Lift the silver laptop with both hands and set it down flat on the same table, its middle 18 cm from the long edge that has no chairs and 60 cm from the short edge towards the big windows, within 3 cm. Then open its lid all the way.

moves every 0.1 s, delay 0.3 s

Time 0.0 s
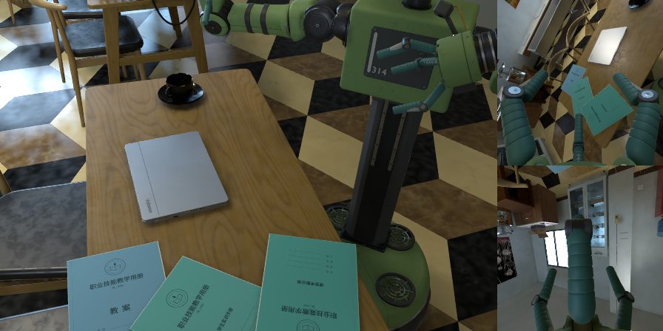C540 R478596497490542410590543510102e482636576 L565606439414546524537523590102e651639428

hold
R496507503501500501500 L495506501
R490518507502499503500 L487516504
R482532512503498506500 L476528507
R475543516503497508500 L468538509
R472549518504496509500 L463543510500499500500
R471551519505496510500 L462545511
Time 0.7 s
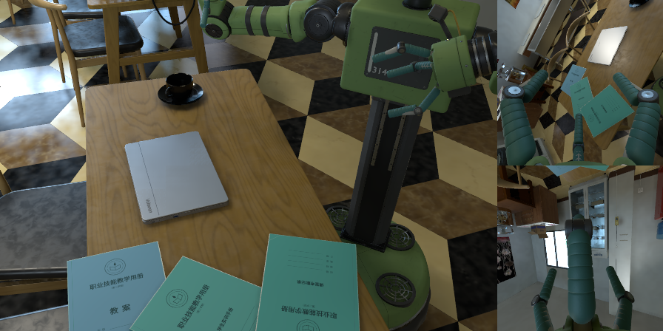C540 R475601499489544411588546512102e483642575 L561611440414546523537523590102e649642428

R472551519505496510500e520537505 L462545511500499500500
R472551520505497510500e522532511 L463545511
R471551520505497510500e523528514 L463545511
R471551520505497510500e523523516 L463545511500499500500
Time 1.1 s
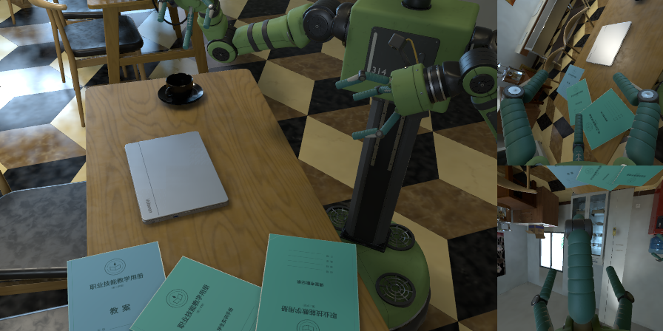C540 R466618505489546412582554518102e486655573 L549625443414546523536523590102e646649430

R470551519505497510500e522519514 L462545510
R471551519505497510500 L463545510
R471551520505496510500 L463545510500499499500
R472551520505496510500 L463546510
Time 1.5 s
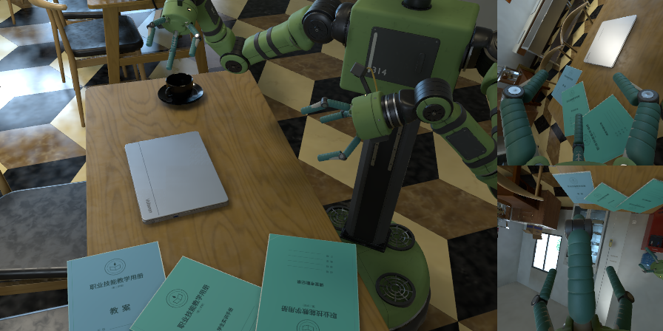C540 R455637512486550414574563525102e495667578 L535642447414546522536522591102e639659435

R471551519505496510500 L462545510
R471551519505497510500 L462546510500499500500
R471551519505497510500 L462545510
R471550520505497510500 L463546510
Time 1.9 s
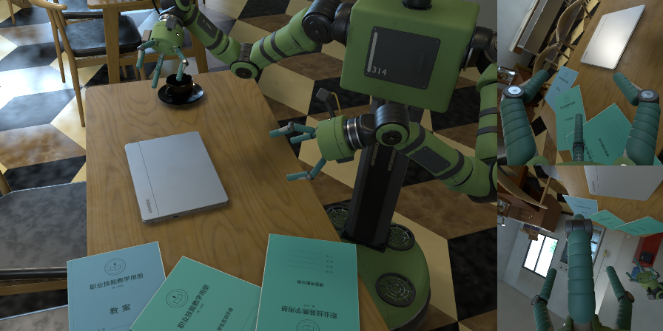C540 R443658521484553417562571533102e503674581 L519661452414547522535522591102e629668442

R472551520505497510500 L463545510500499500500
R472551519505497510500 L463546509
R475553514504497509500 L466548509
R480555507503498507500e500507490 L472551507500499500500
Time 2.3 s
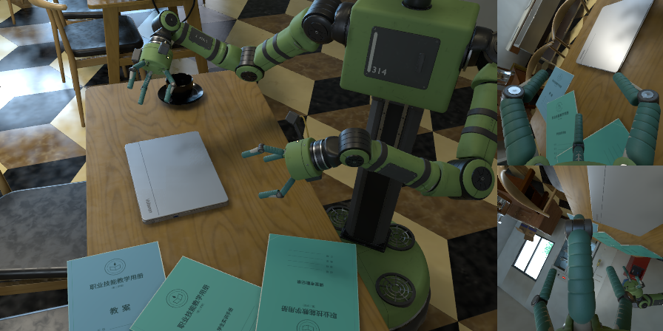C540 R432677528481556419552576540102e506676581 L505678456414547522535522591102e620672449

R487551500502499504500e501509488 L479547504
R493542495e502509488 L487540502
R497526495 L493525500500499500500
R500512497501501501500 L498513500
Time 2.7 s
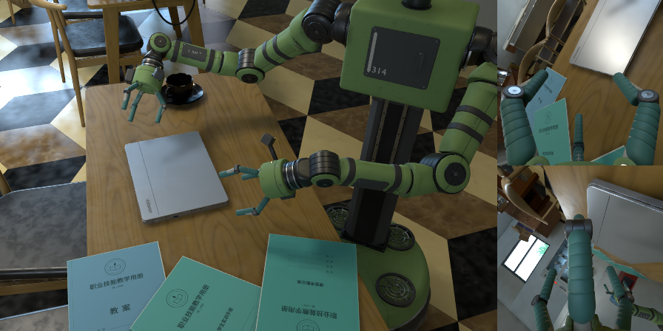C540 R424697531479557420543579544102e506678579 L494696459414547521535522591102e612675457

hold
hold
hold
hold
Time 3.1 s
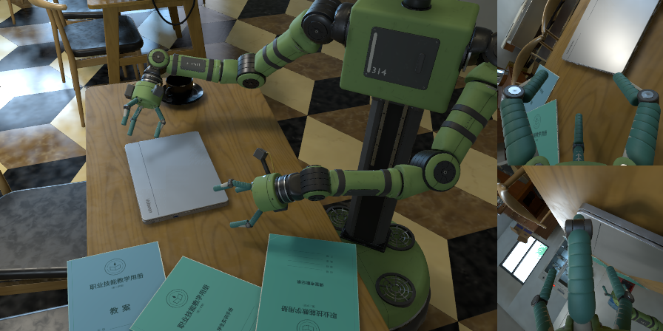C540 R424704530477557421543579545102e506680577 L492702459414547521534522592102e610676460

R500502500
R501503500
R501505500
R502505500
R502506500
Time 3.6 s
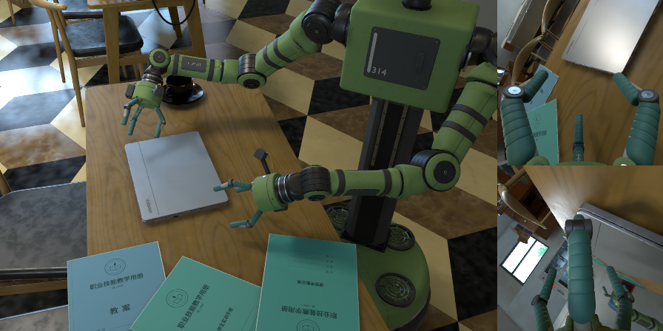C540 R424704530477557421543578545102e506680577 L492702459414547521534522592102e610676460

R502505500
R501505500
R501505500
R501506500
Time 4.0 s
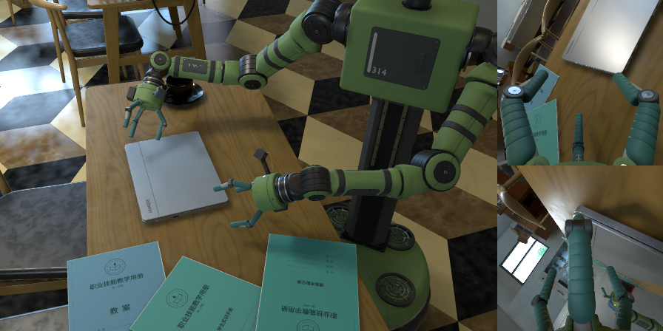C540 R425707530477557421543579545102e507680577 L492702459414547521534522592102e610676460

R501506500
R500506500
R500506500
R500506500
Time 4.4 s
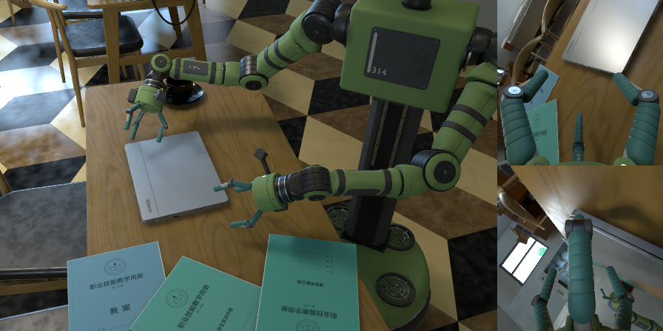C540 R425709530477557421543578545102e508681577 L492702459414547521534522592102e610676460

R500506500
R500506500
R500506500
R500506500
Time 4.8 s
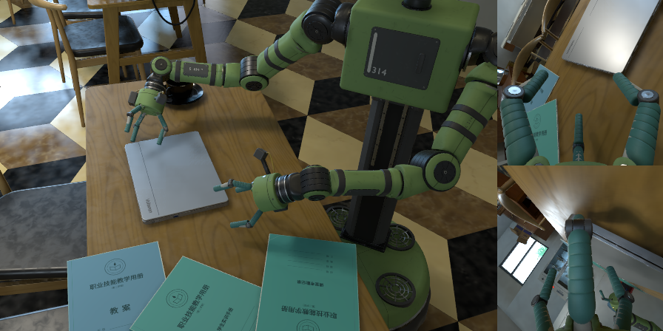C540 R425711530477557421543578545102e508681576 L492702459414547521534522592102e610676460

R500506500
R500507499500501499500
R500500500500500500500
R501499499500500499500
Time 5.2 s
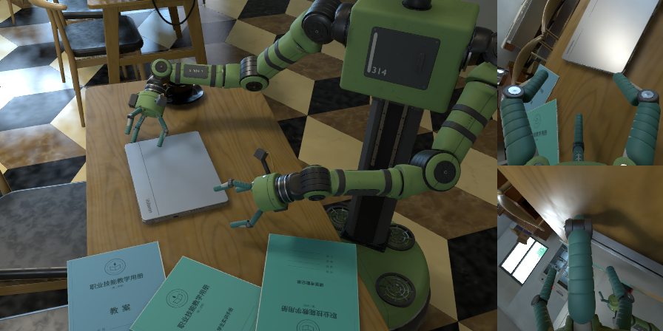C540 R425712530477557421542579545102e508681576 L492702459414547521534522592102e610676460

hold
hold
hold
hold
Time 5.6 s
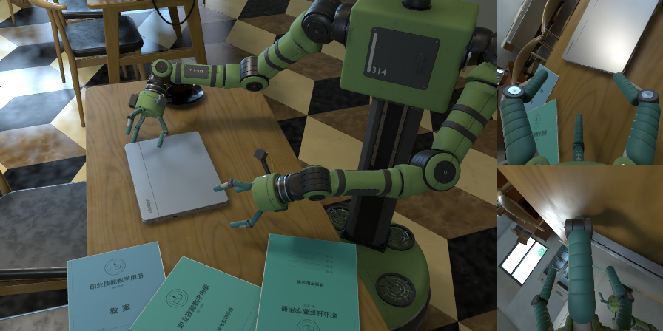C540 R425712530477558422543579545102e508681576 L492702459414547521534522592102e610676460

R502499494
R505498488499499499500
R510498480499497499500
R513498476500495500500
R518499471500493500500
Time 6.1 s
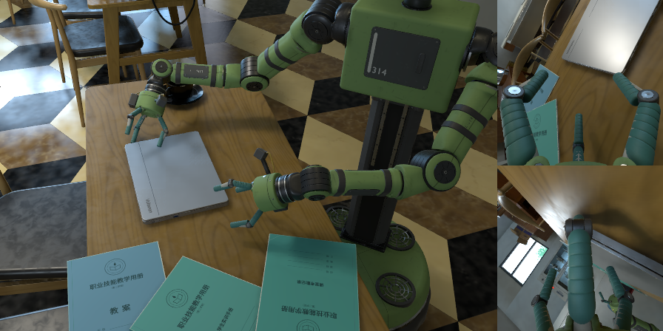C540 R425712530477558422543578545102e508682576 L492702459414547521534522592102e610676460

R520499469500492500500
R522499470499492499500
R522500470498491499500e503507490
R523500471498491499500e504507490
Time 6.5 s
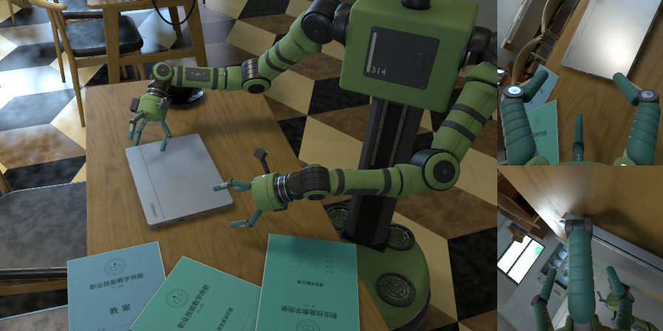C540 R429712521481558421540578548102e510684575 L492702459414547520534522592102e610676460

R523500472499492499500e504507490
R521500476499493499500
R516499481499495499500
R510500488
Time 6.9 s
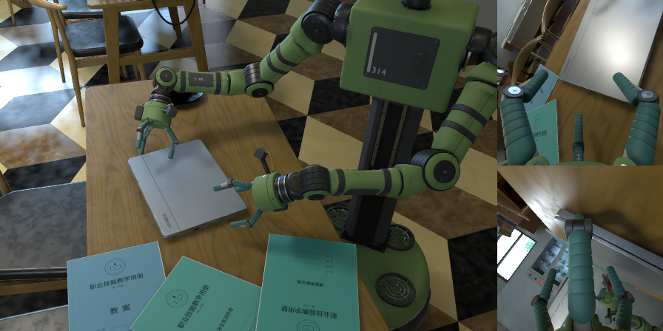C540 R436712513488558419536578551102e511685572 L492702459414547520534522592102e610676460

R506500493499498499500
hold
hold
hold
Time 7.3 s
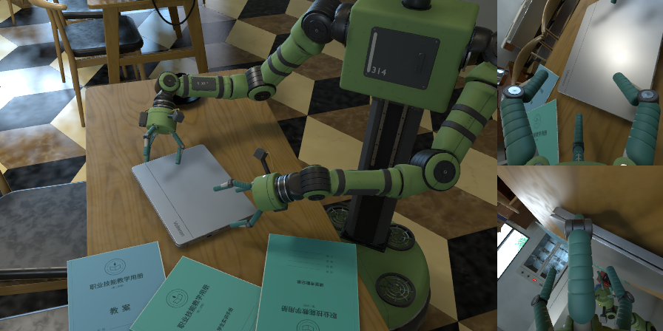C540 R441712507493558419533578553102e513687571 L492702459414547520534522592102e610676460

R503500504 L498503499
R507500511 L497506499500501500500
R514500517 L495510499500502500500
R520500519 L494512500
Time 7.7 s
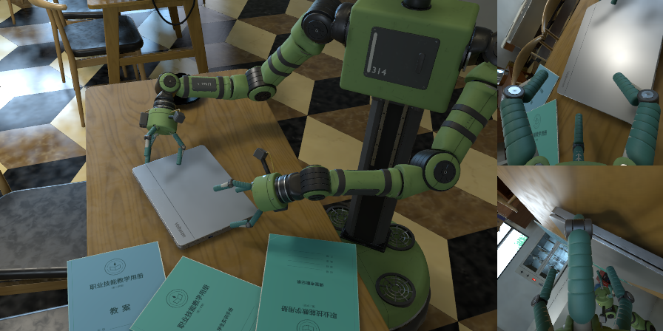C540 R442712507494558419533578553102e513687571 L492703459414547521534522592102e610676460

R526500517 L495514501500501500500
R527501515 L496515502
R524501512500500500500 L498514502
R519501510e520506506 L498511502
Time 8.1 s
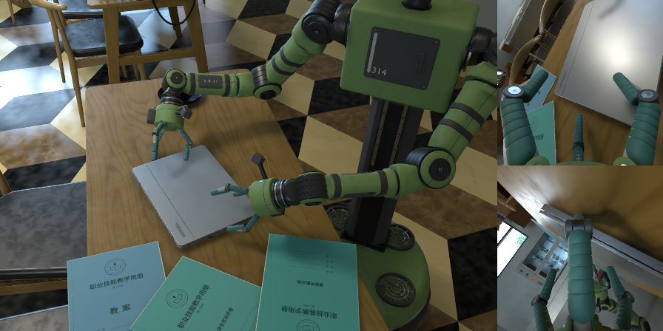C540 R448712513494558418533578553102e519688576 L490707459414547522536522591102e606675462

R513502503 L498508504
R509503497 L496506506
R506502491 L494503509
R507502488 L493502512500501500500
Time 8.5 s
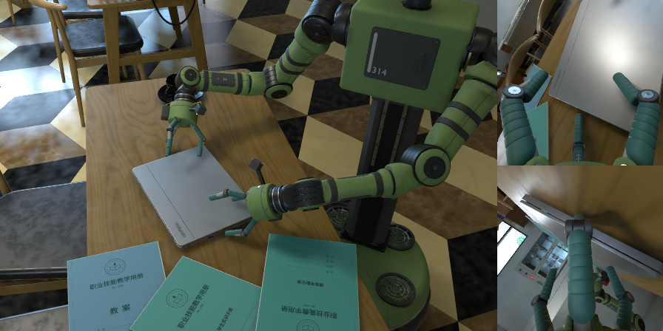C540 R456712517493558418533578553102e526690580 L489711460414547522536522591102e605675463

R507502486499500499500 L491501515
R509502482 L490501519
R510501482 L490500520
hold
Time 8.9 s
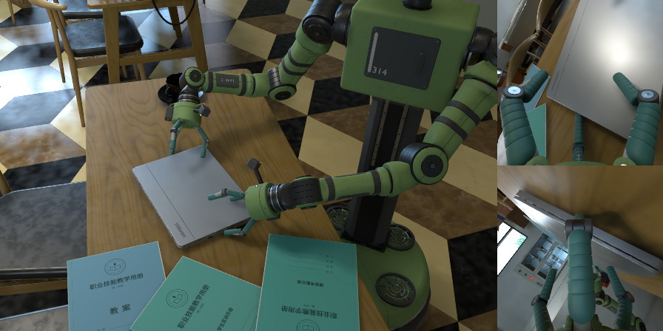C540 R457712515491559420533578553102e529691579 L488712461415548520534524591102e604675465

hold
hold
hold
R509499482 L492499521
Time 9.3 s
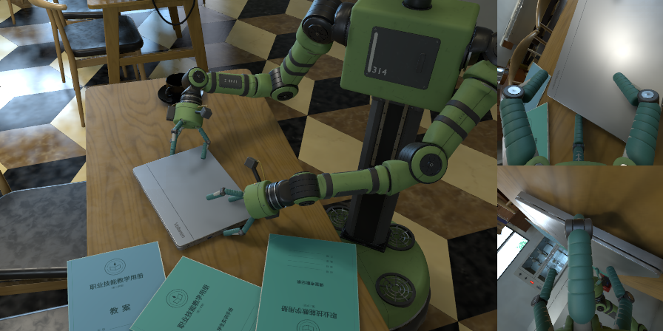C540 R458713515488560421533577554102e530692579 L487712461415550517533526591102e604675465

R509498482 L492497522
R509494482 L492493522
R509488482 L492487522
R509480482 L492478522
R510473483 L492470523
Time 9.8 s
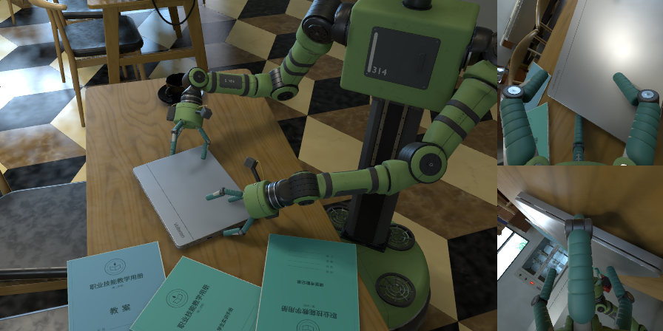C540 R458713515488561422534577554102e530692579 L487712461415550516533526591102e604675465

R510472485 L492464525
R510474486e493499494 L492466526
R510483485 L492474525
hold
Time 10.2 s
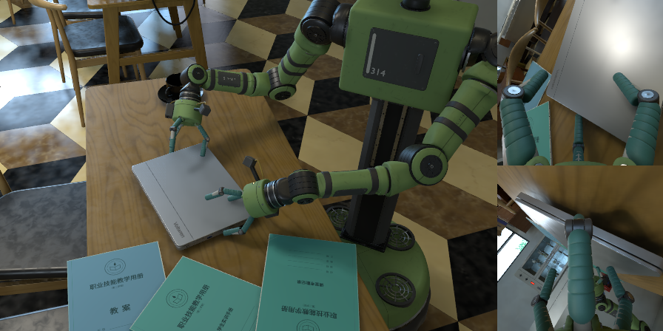C540 R458708514489561422535576555102e529691580 L487709460416551517533524591102e604674463

hold
R510495485
hold
R511494486 L493487526
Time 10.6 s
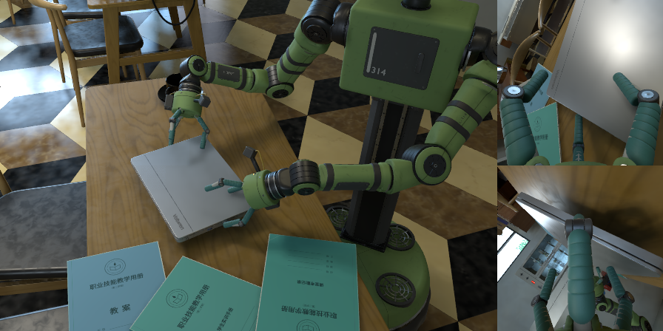C540 R458703514489561422535576555102e527690580 L487704460416551517533524591102e605673461

R515491488 L498483528
R522486492494494498500 L505479533505504505500
R532480499494493498500 L517473539505503505500
R540477504494492498500 L527470545504502505500
R546481508494491499500 L534473548504502505500
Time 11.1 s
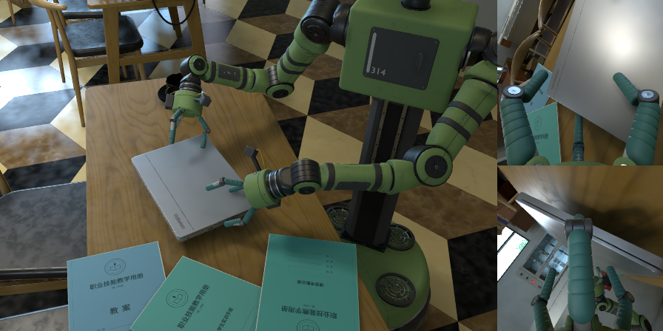C540 R459701515489561422535576555102e528690581 L489702461416551517533524591102e607674460

R548487509494491499500 L537481549504502505500e532528513
R549497509494490498500 L537491549505502506500
R547504509e536503504 L535499547505502506500
R543516506494491497500e537504499 L531510544
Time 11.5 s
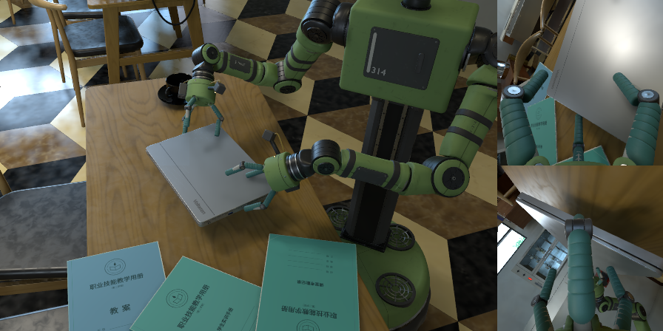C540 R470696521491561421533576556102e534689586 L501697469415552513529524593102e616680459

R538525503494492498500e535505495 L524519540505504505500
R530527497494492498500e526504493 L515522534505504505500
R522523493e517504492 L506518529
R515516489 L499510525
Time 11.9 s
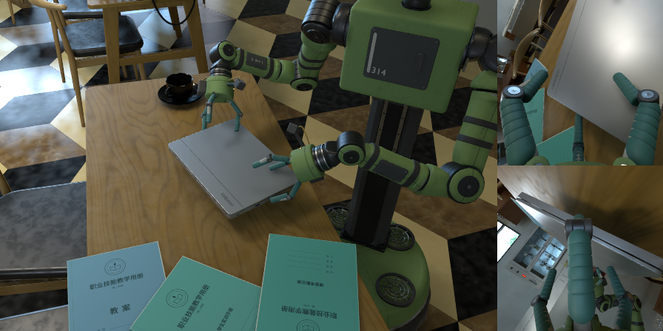C540 R483700529495561421530576557102e548689590 L516700478415551509525525594102e630690466

R512511487 L495505522
R510507486 L493500521
R510504486 L492498519
R508503487 L494497517
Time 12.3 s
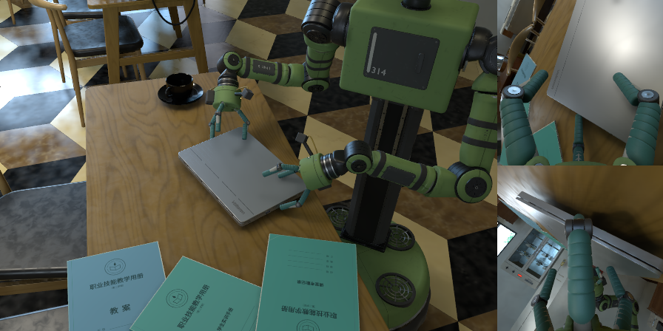C540 R487709532496561421529577557102e557690589 L521710481415551509524524594102e638694471

R507502490 L496497514
R504500495 L500496510
R502497501 L505496505
R500497505 L509496503504504503500
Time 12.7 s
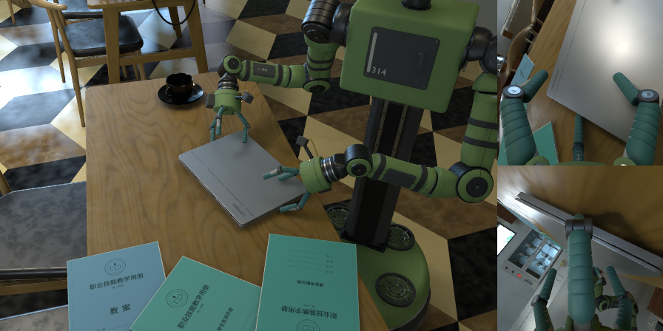C540 R487712532497561420529577557102e557690588 L521712481414550510525525594102e640695471

R501497509498496500500 L512496501501505501500
R506498513499496503500 L516498503498508498500
R513499515500495505500 L518500507495511495500
R517501515499494507500 L519502511494514494500
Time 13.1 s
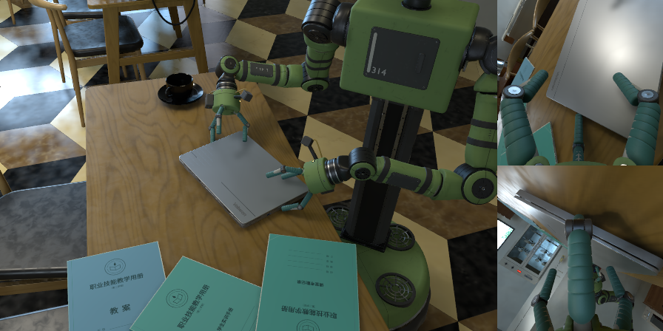C540 R487712533500558418528578555102e556690589 L524711482413548514528523593102e642694469

R517502513499494509500 L518502512493515494500
R511503509499493510500 L513504509491514497500
R506504504500493511500 L508504507489512500500
R502505501500493510500e502502497 L504506504489510502500
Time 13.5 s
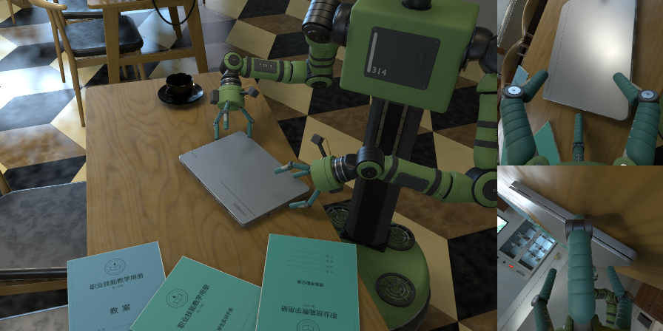C540 R492712539501557418519580557102e559688591 L530711485419554523542526587102e645690463

R501505500500494508500e501503496 L502504502490508503500
R500503500500496505500
L500502500
hold
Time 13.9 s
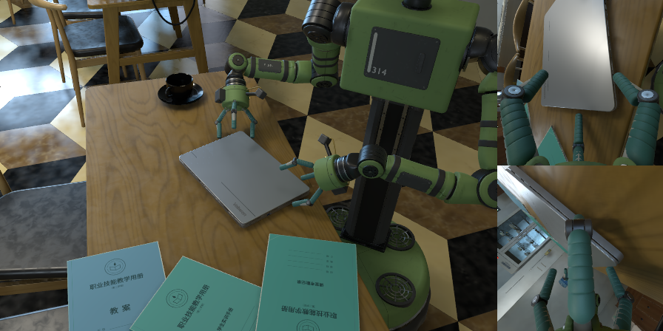C540 R494713540501557418503582557102e563687591 L533713487423557527554537575102e645687457

L499500500500500500500
hold
hold
L500500500
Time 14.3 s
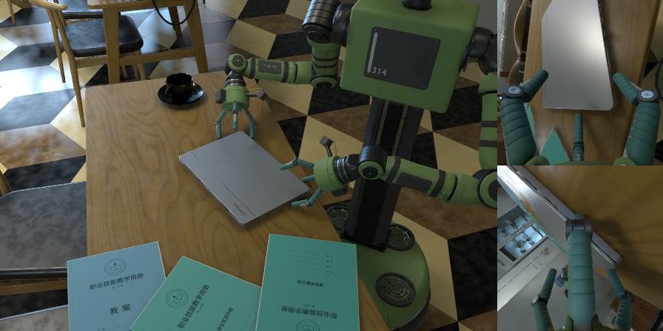C540 R494714541501557418499582557102e563688591 L533713487423557527556541573102e645686456

R500499497 L499500501
R503499494 L496500504
R505499490 L493500508
R507499488 L492500510
R507500488 L492499511
R509500486 L491499514
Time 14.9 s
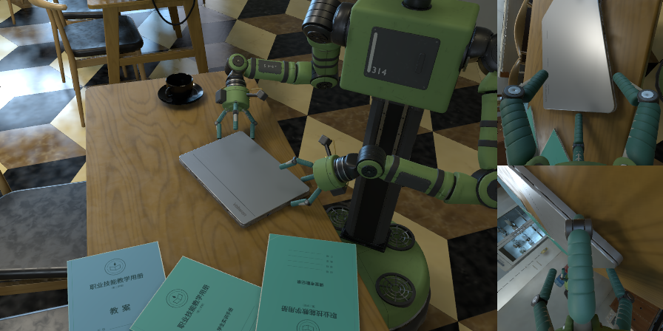C540 R495713540501557418499582557102e563688591 L532713488423557527556541572102e645687457

R510498485 L490497515
R510495485 L490494515
R509490485 L490489514
R509485486 L490482515
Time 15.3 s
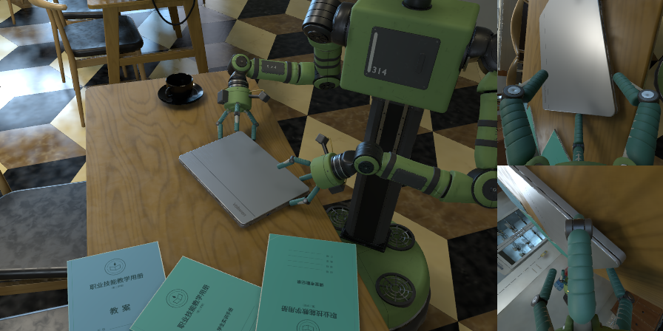C540 R495714539498560420499580560102e565688590 L532713489424560525556541572102e643687458

R508482487 L490477515
R508482487 L490477515
R508485487 L490481516
L491487516
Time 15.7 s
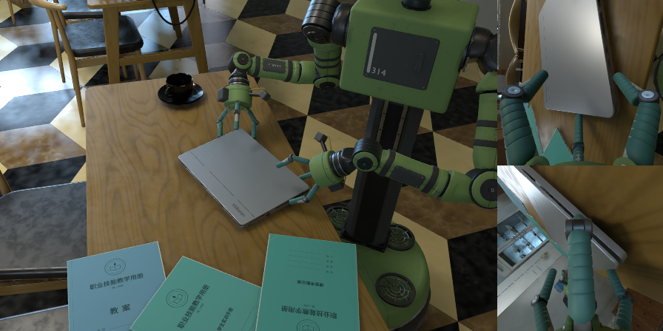C540 R495711538497560420500580560102e566687590 L531711488425561523556541572102e642687458

hold
hold
hold
R510502488 L493498517
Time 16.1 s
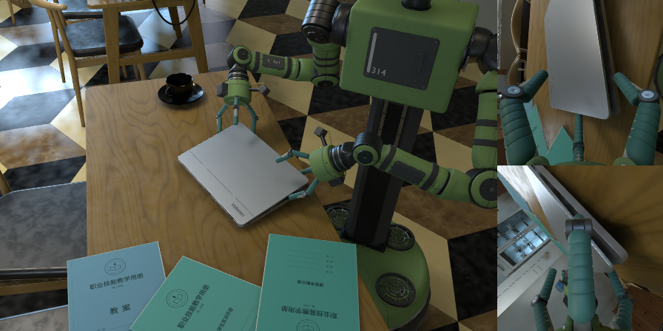C540 R495707538497560420500580560102e565687592 L531707488425561523556541572102e640686456

R511507489 L493504517
R511511489 L494509518
R511512488 L494510518
R510511488 L495509518
R509509488 L495507517
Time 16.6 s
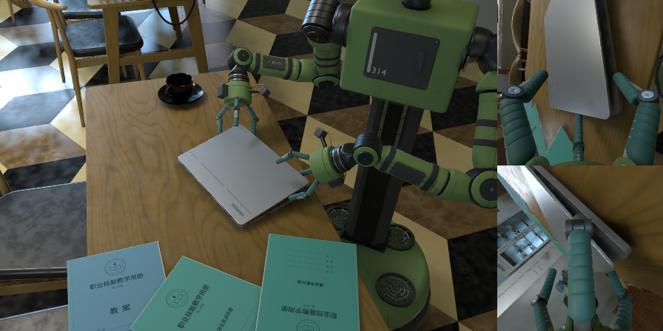C540 R495709538497560420500580560102e566687591 L531710488423560522554542573102e641687458

R507506492 L497504514505506503500
R504504496496493497500 L500502510504507503500
R502503501497491497500e485502502 L504501506504508502500
R499500505497491498500 L508499503503509502500
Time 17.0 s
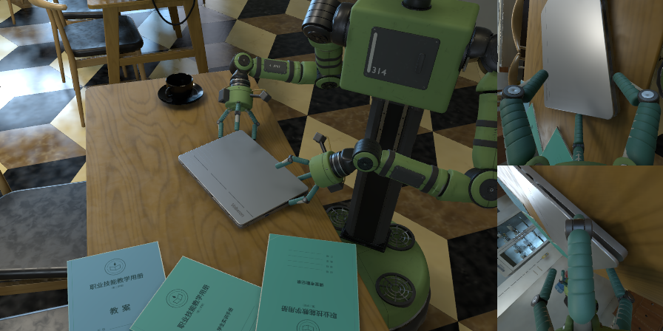C540 R496712538496560420500580560102e567687590 L531713488423560522553542573102e642688459

R499500508498492499500 L509499500502508501500
R498500509499494499500 L508499498501506501500
L505499497
hold
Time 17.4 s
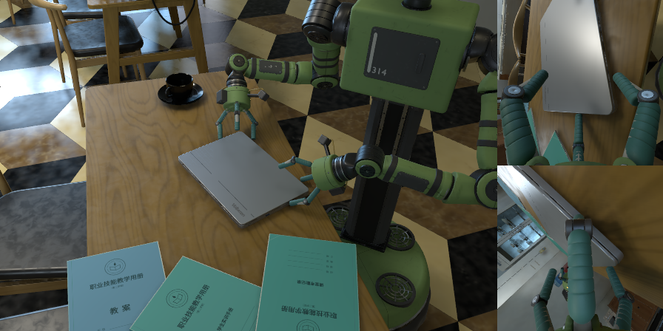C540 R495713539503558418497582558102e564688591 L533713488424558530558541570102e644686456

R500500500500499500500
hold
hold
R503500497 L498500503
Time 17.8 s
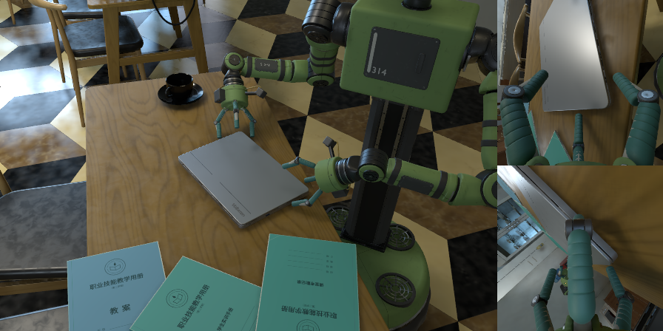C540 R495713541507557418495582557102e560687592 L534713487425557533561541568102e646684454

R505500494 L496500506
R507500491 L493500510
R507500490 L493500510
R508500488 L492499513501501500500
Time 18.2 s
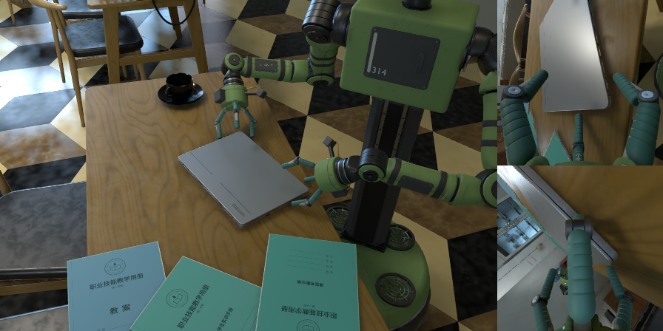C540 R496713541508557418495582557102e560687592 L534713488425557533561541568102e646684454

R510499487 L491498515e488500502
R510497487 L491496516
R509493487 L492492516
R508487487 L492486516
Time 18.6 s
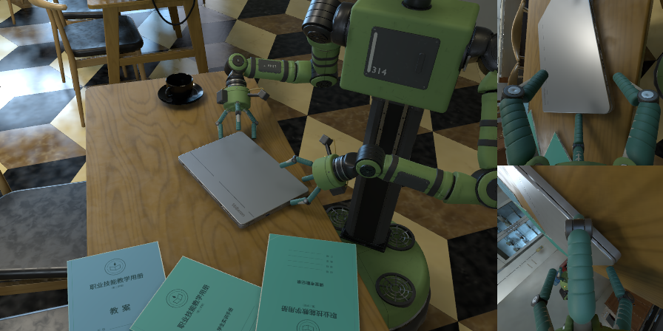C540 R496714540504560420496580559102e564687591 L533713489425559529559542569102e643685455

R507482487 L492481516
R506481485496498499500 L490480516504502503500
R505483483496501499500 L489482516504499503500
R506488484495501499500 L489487516504500504500
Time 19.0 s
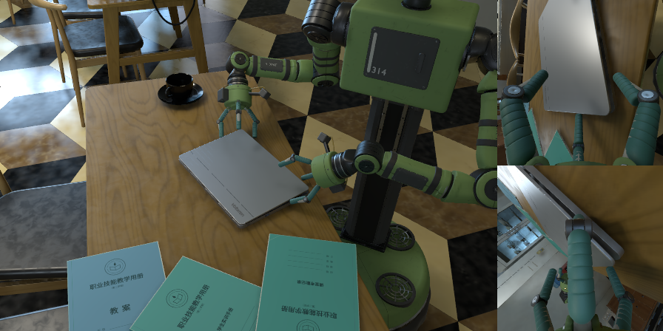C540 R497711539503560420497580560102e564687592 L532711488425560527559541570102e643685455

L491491517504503504500
L493495517
hold
hold
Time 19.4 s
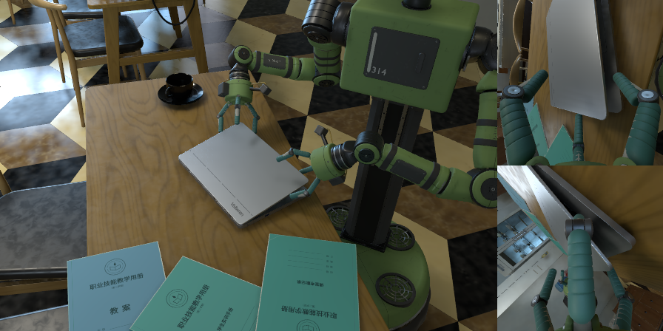C540 R496707538497560420501580560102e566686592 L531707488423561522554542573102e641686456

R506493485496499499500 L493492516
R505489482496504499500 L492489516504505504500
R503486480496508499500 L491486515
R502486479495509499500 L491486515
R501486479495509499500e510508483 L491485515
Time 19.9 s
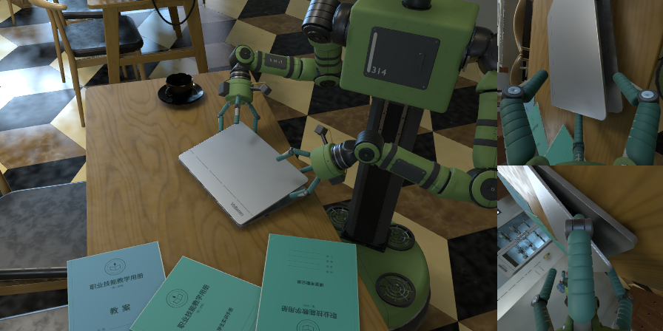C540 R495706538494560420503580560102e566686591 L531706488423560522554542573102e641686456

R501487480495508499500 L492486514
R497490490496504499500 L498489507
R493494499 L506493501504507503500
R488500501 L520498505503510503500
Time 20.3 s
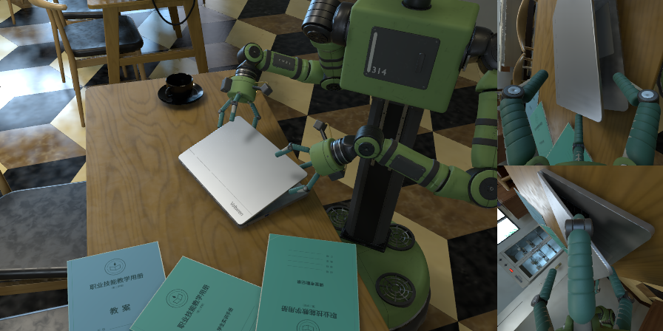C540 R493702535478560423514580558102e572688586 L530702487423560521553542574102e639685455

R484504500 L532502511501512502500
R487501498 L542506517500514501500
R491492497 L541508520499515501500
R494485497 L524515523498516501500
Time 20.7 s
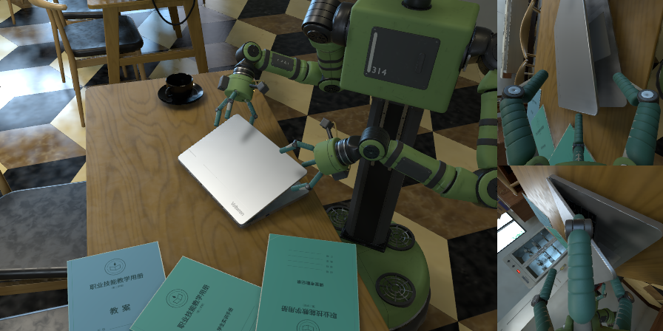C540 R490701535479558421515581556102e570688587 L534700488423558529558541571102e641683453

R495481496 L503521524498516501500
R493479495 L488525521499513501500
R491476494 L485523515499509500500
R489473492 L490519508500505500500
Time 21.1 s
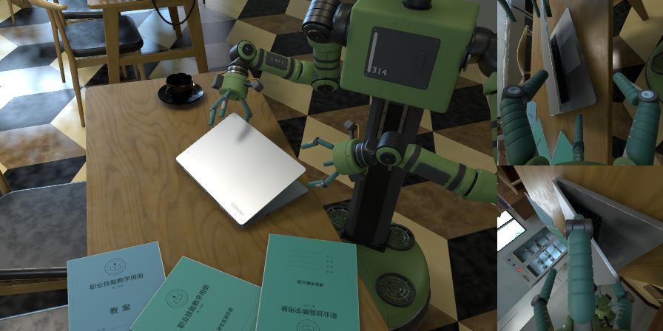C540 R487698534479558421514582556102e564689588 L546704496429557542569544558102e652681450

R487470491 L496514503
R483467488e461498505 L500509500
R479466486
R475465482
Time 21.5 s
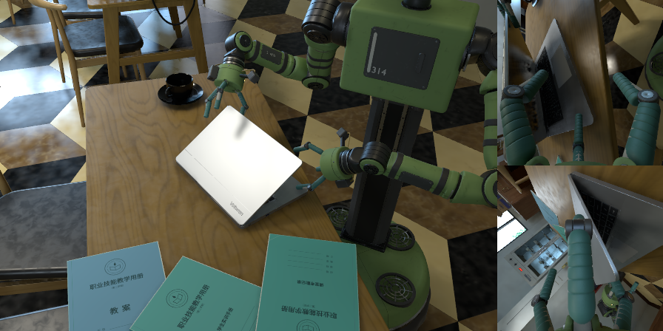C540 R484689531479558421515582556102e558688591 L541712501434557549575545549102e646682451

R471466480
R467468477 L502504502
R465471475
R462475474
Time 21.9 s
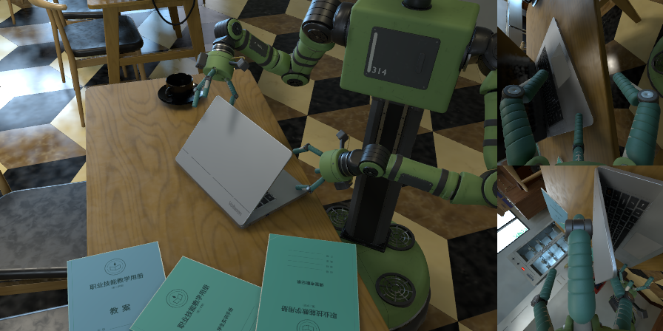C540 R476677526479558421515582556102e542687593 L541713501433557548574546549102e646682451

R461479473
R459484471
R458489471
R457495470
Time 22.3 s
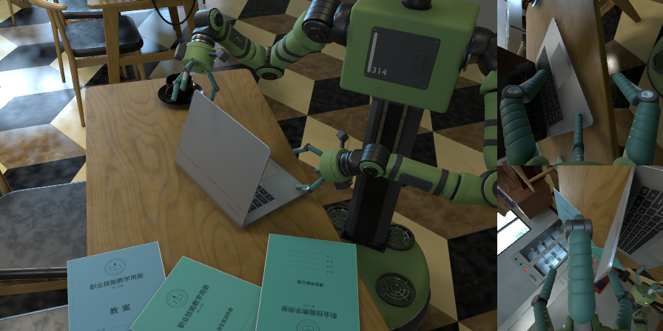C540 R463666516480558421515582556102e521680591 L541713501433557548574546549102e646682451

R457499470
R458505470
R458510470
R459515471
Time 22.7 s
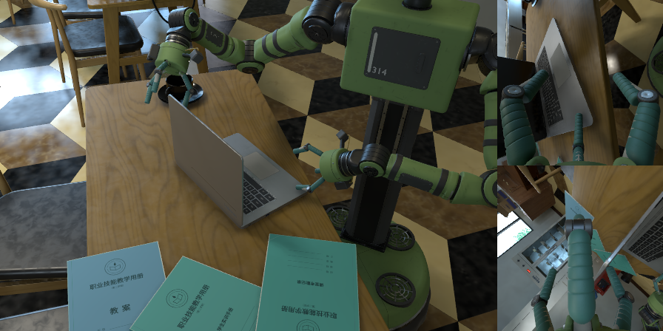C540 R445663504480558421515582556102e502670584 L541713501433557548574546549102e646682451

R460519472
R465521476e484491478
R472521480
R479519485
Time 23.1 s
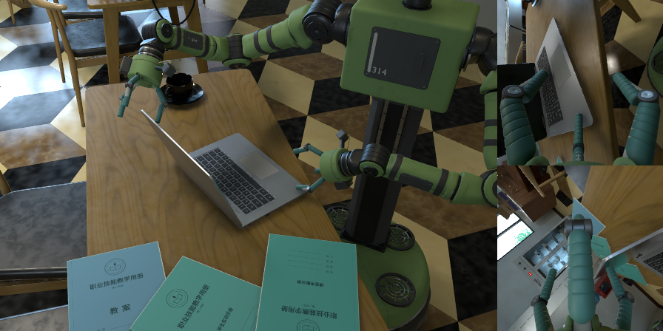C540 R430667493480558421515582556102e492663577 L541713501433557548574546549102e646682451

R485516488
R489512492
R493508494
hold
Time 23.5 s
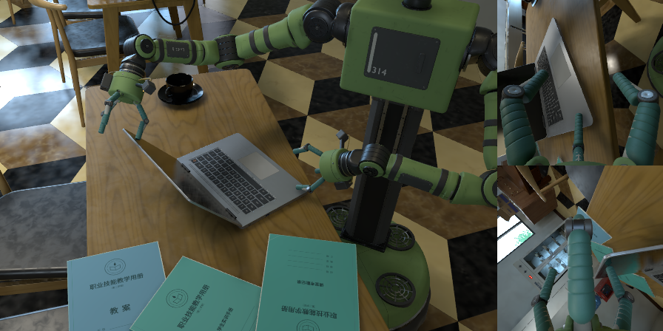C540 R421674486479558421515582556102e488661570 L541713501433557548574546549102e646682451

R499502499
hold
hold
hold
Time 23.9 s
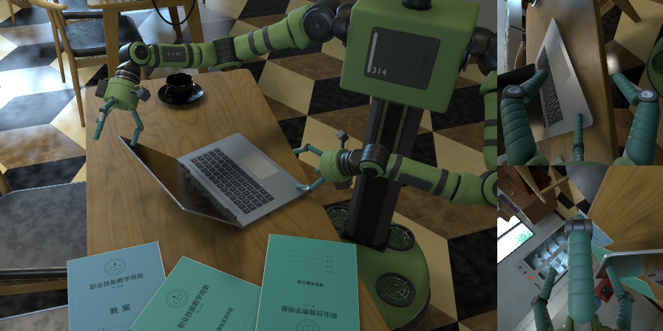C540 R419676485479558421515582556102e487661568 L541713501433557548574546549102e645682451

R498503499
R497504498
R497504497
hold
R497504498
hold
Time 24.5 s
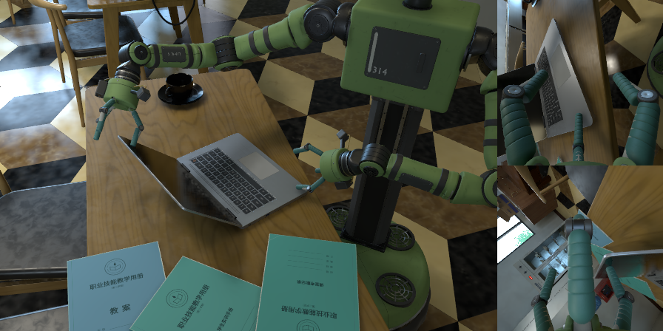C540 R419676485480558421515582556102e487661567 L541713501433557548574546549101e645682451

hold
R504495504 L503494497
R510485510 L506483493
R516471519 L512470486
R519460525 L519463482
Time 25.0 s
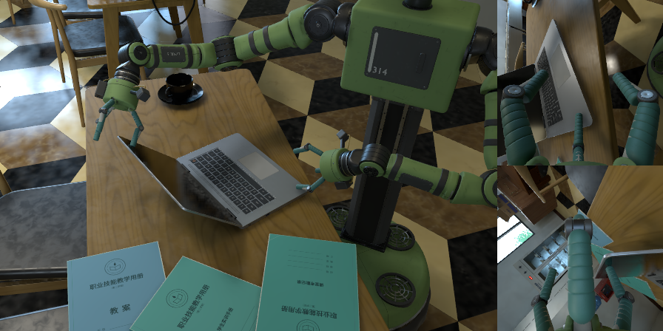C540 R419676485480558421515582556102e487661568 L541713501433557549574546549101e646682451

R517455529 L523461478
R513456529 L524464477
R508464525 L520471480
R506473519 L515479485e517482488
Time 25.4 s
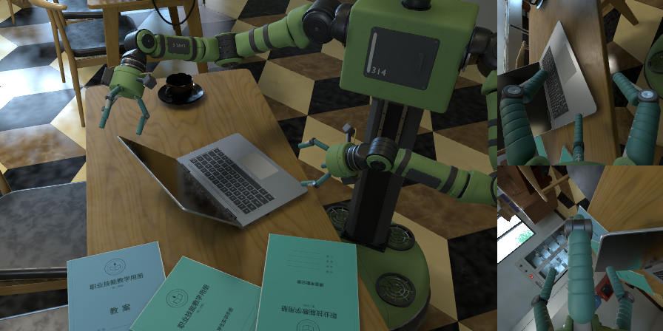C540 R425666492479557421515582555102e489659576 L546702496434557549575544549102e651676445

R503484511 L509488492
hold
hold
hold
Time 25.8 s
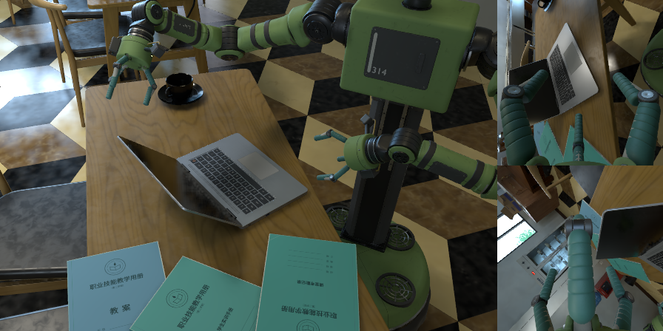C540 R428654500479557421515582555102e490657579 L553692490434557549575544549102e657670441

hold
hold
hold
hold
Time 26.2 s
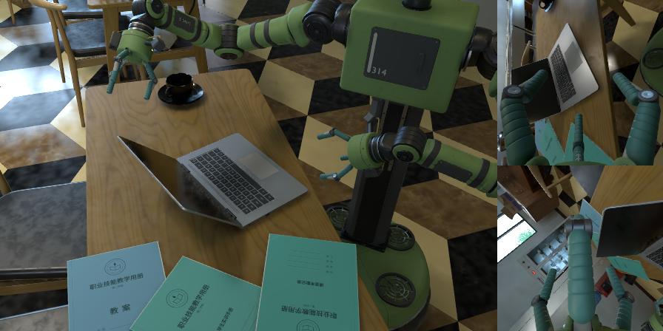C540 R428652501479558421515582556102e489657579 L554691489434557549575544549102e658669440

hold
hold
hold
hold
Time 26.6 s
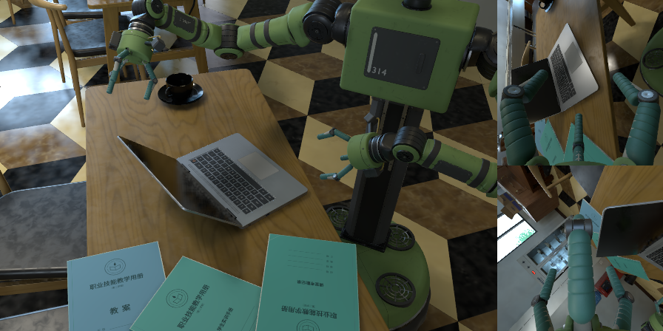C540 R428652501479558421515582556102e489657579 L554691489434557549575544549102e658669440

hold
hold
hold
hold
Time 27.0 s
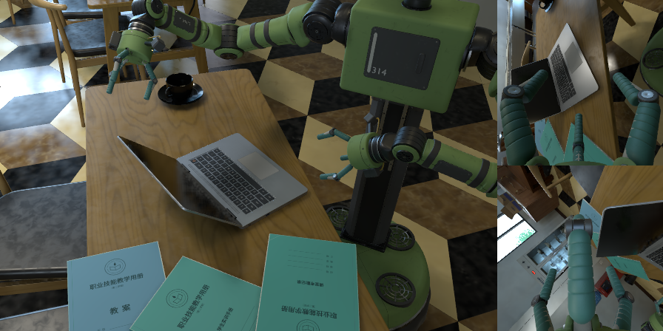C540 R428652501479558421515582556102e489657579 L554691489434557549575544549102e658669440

done
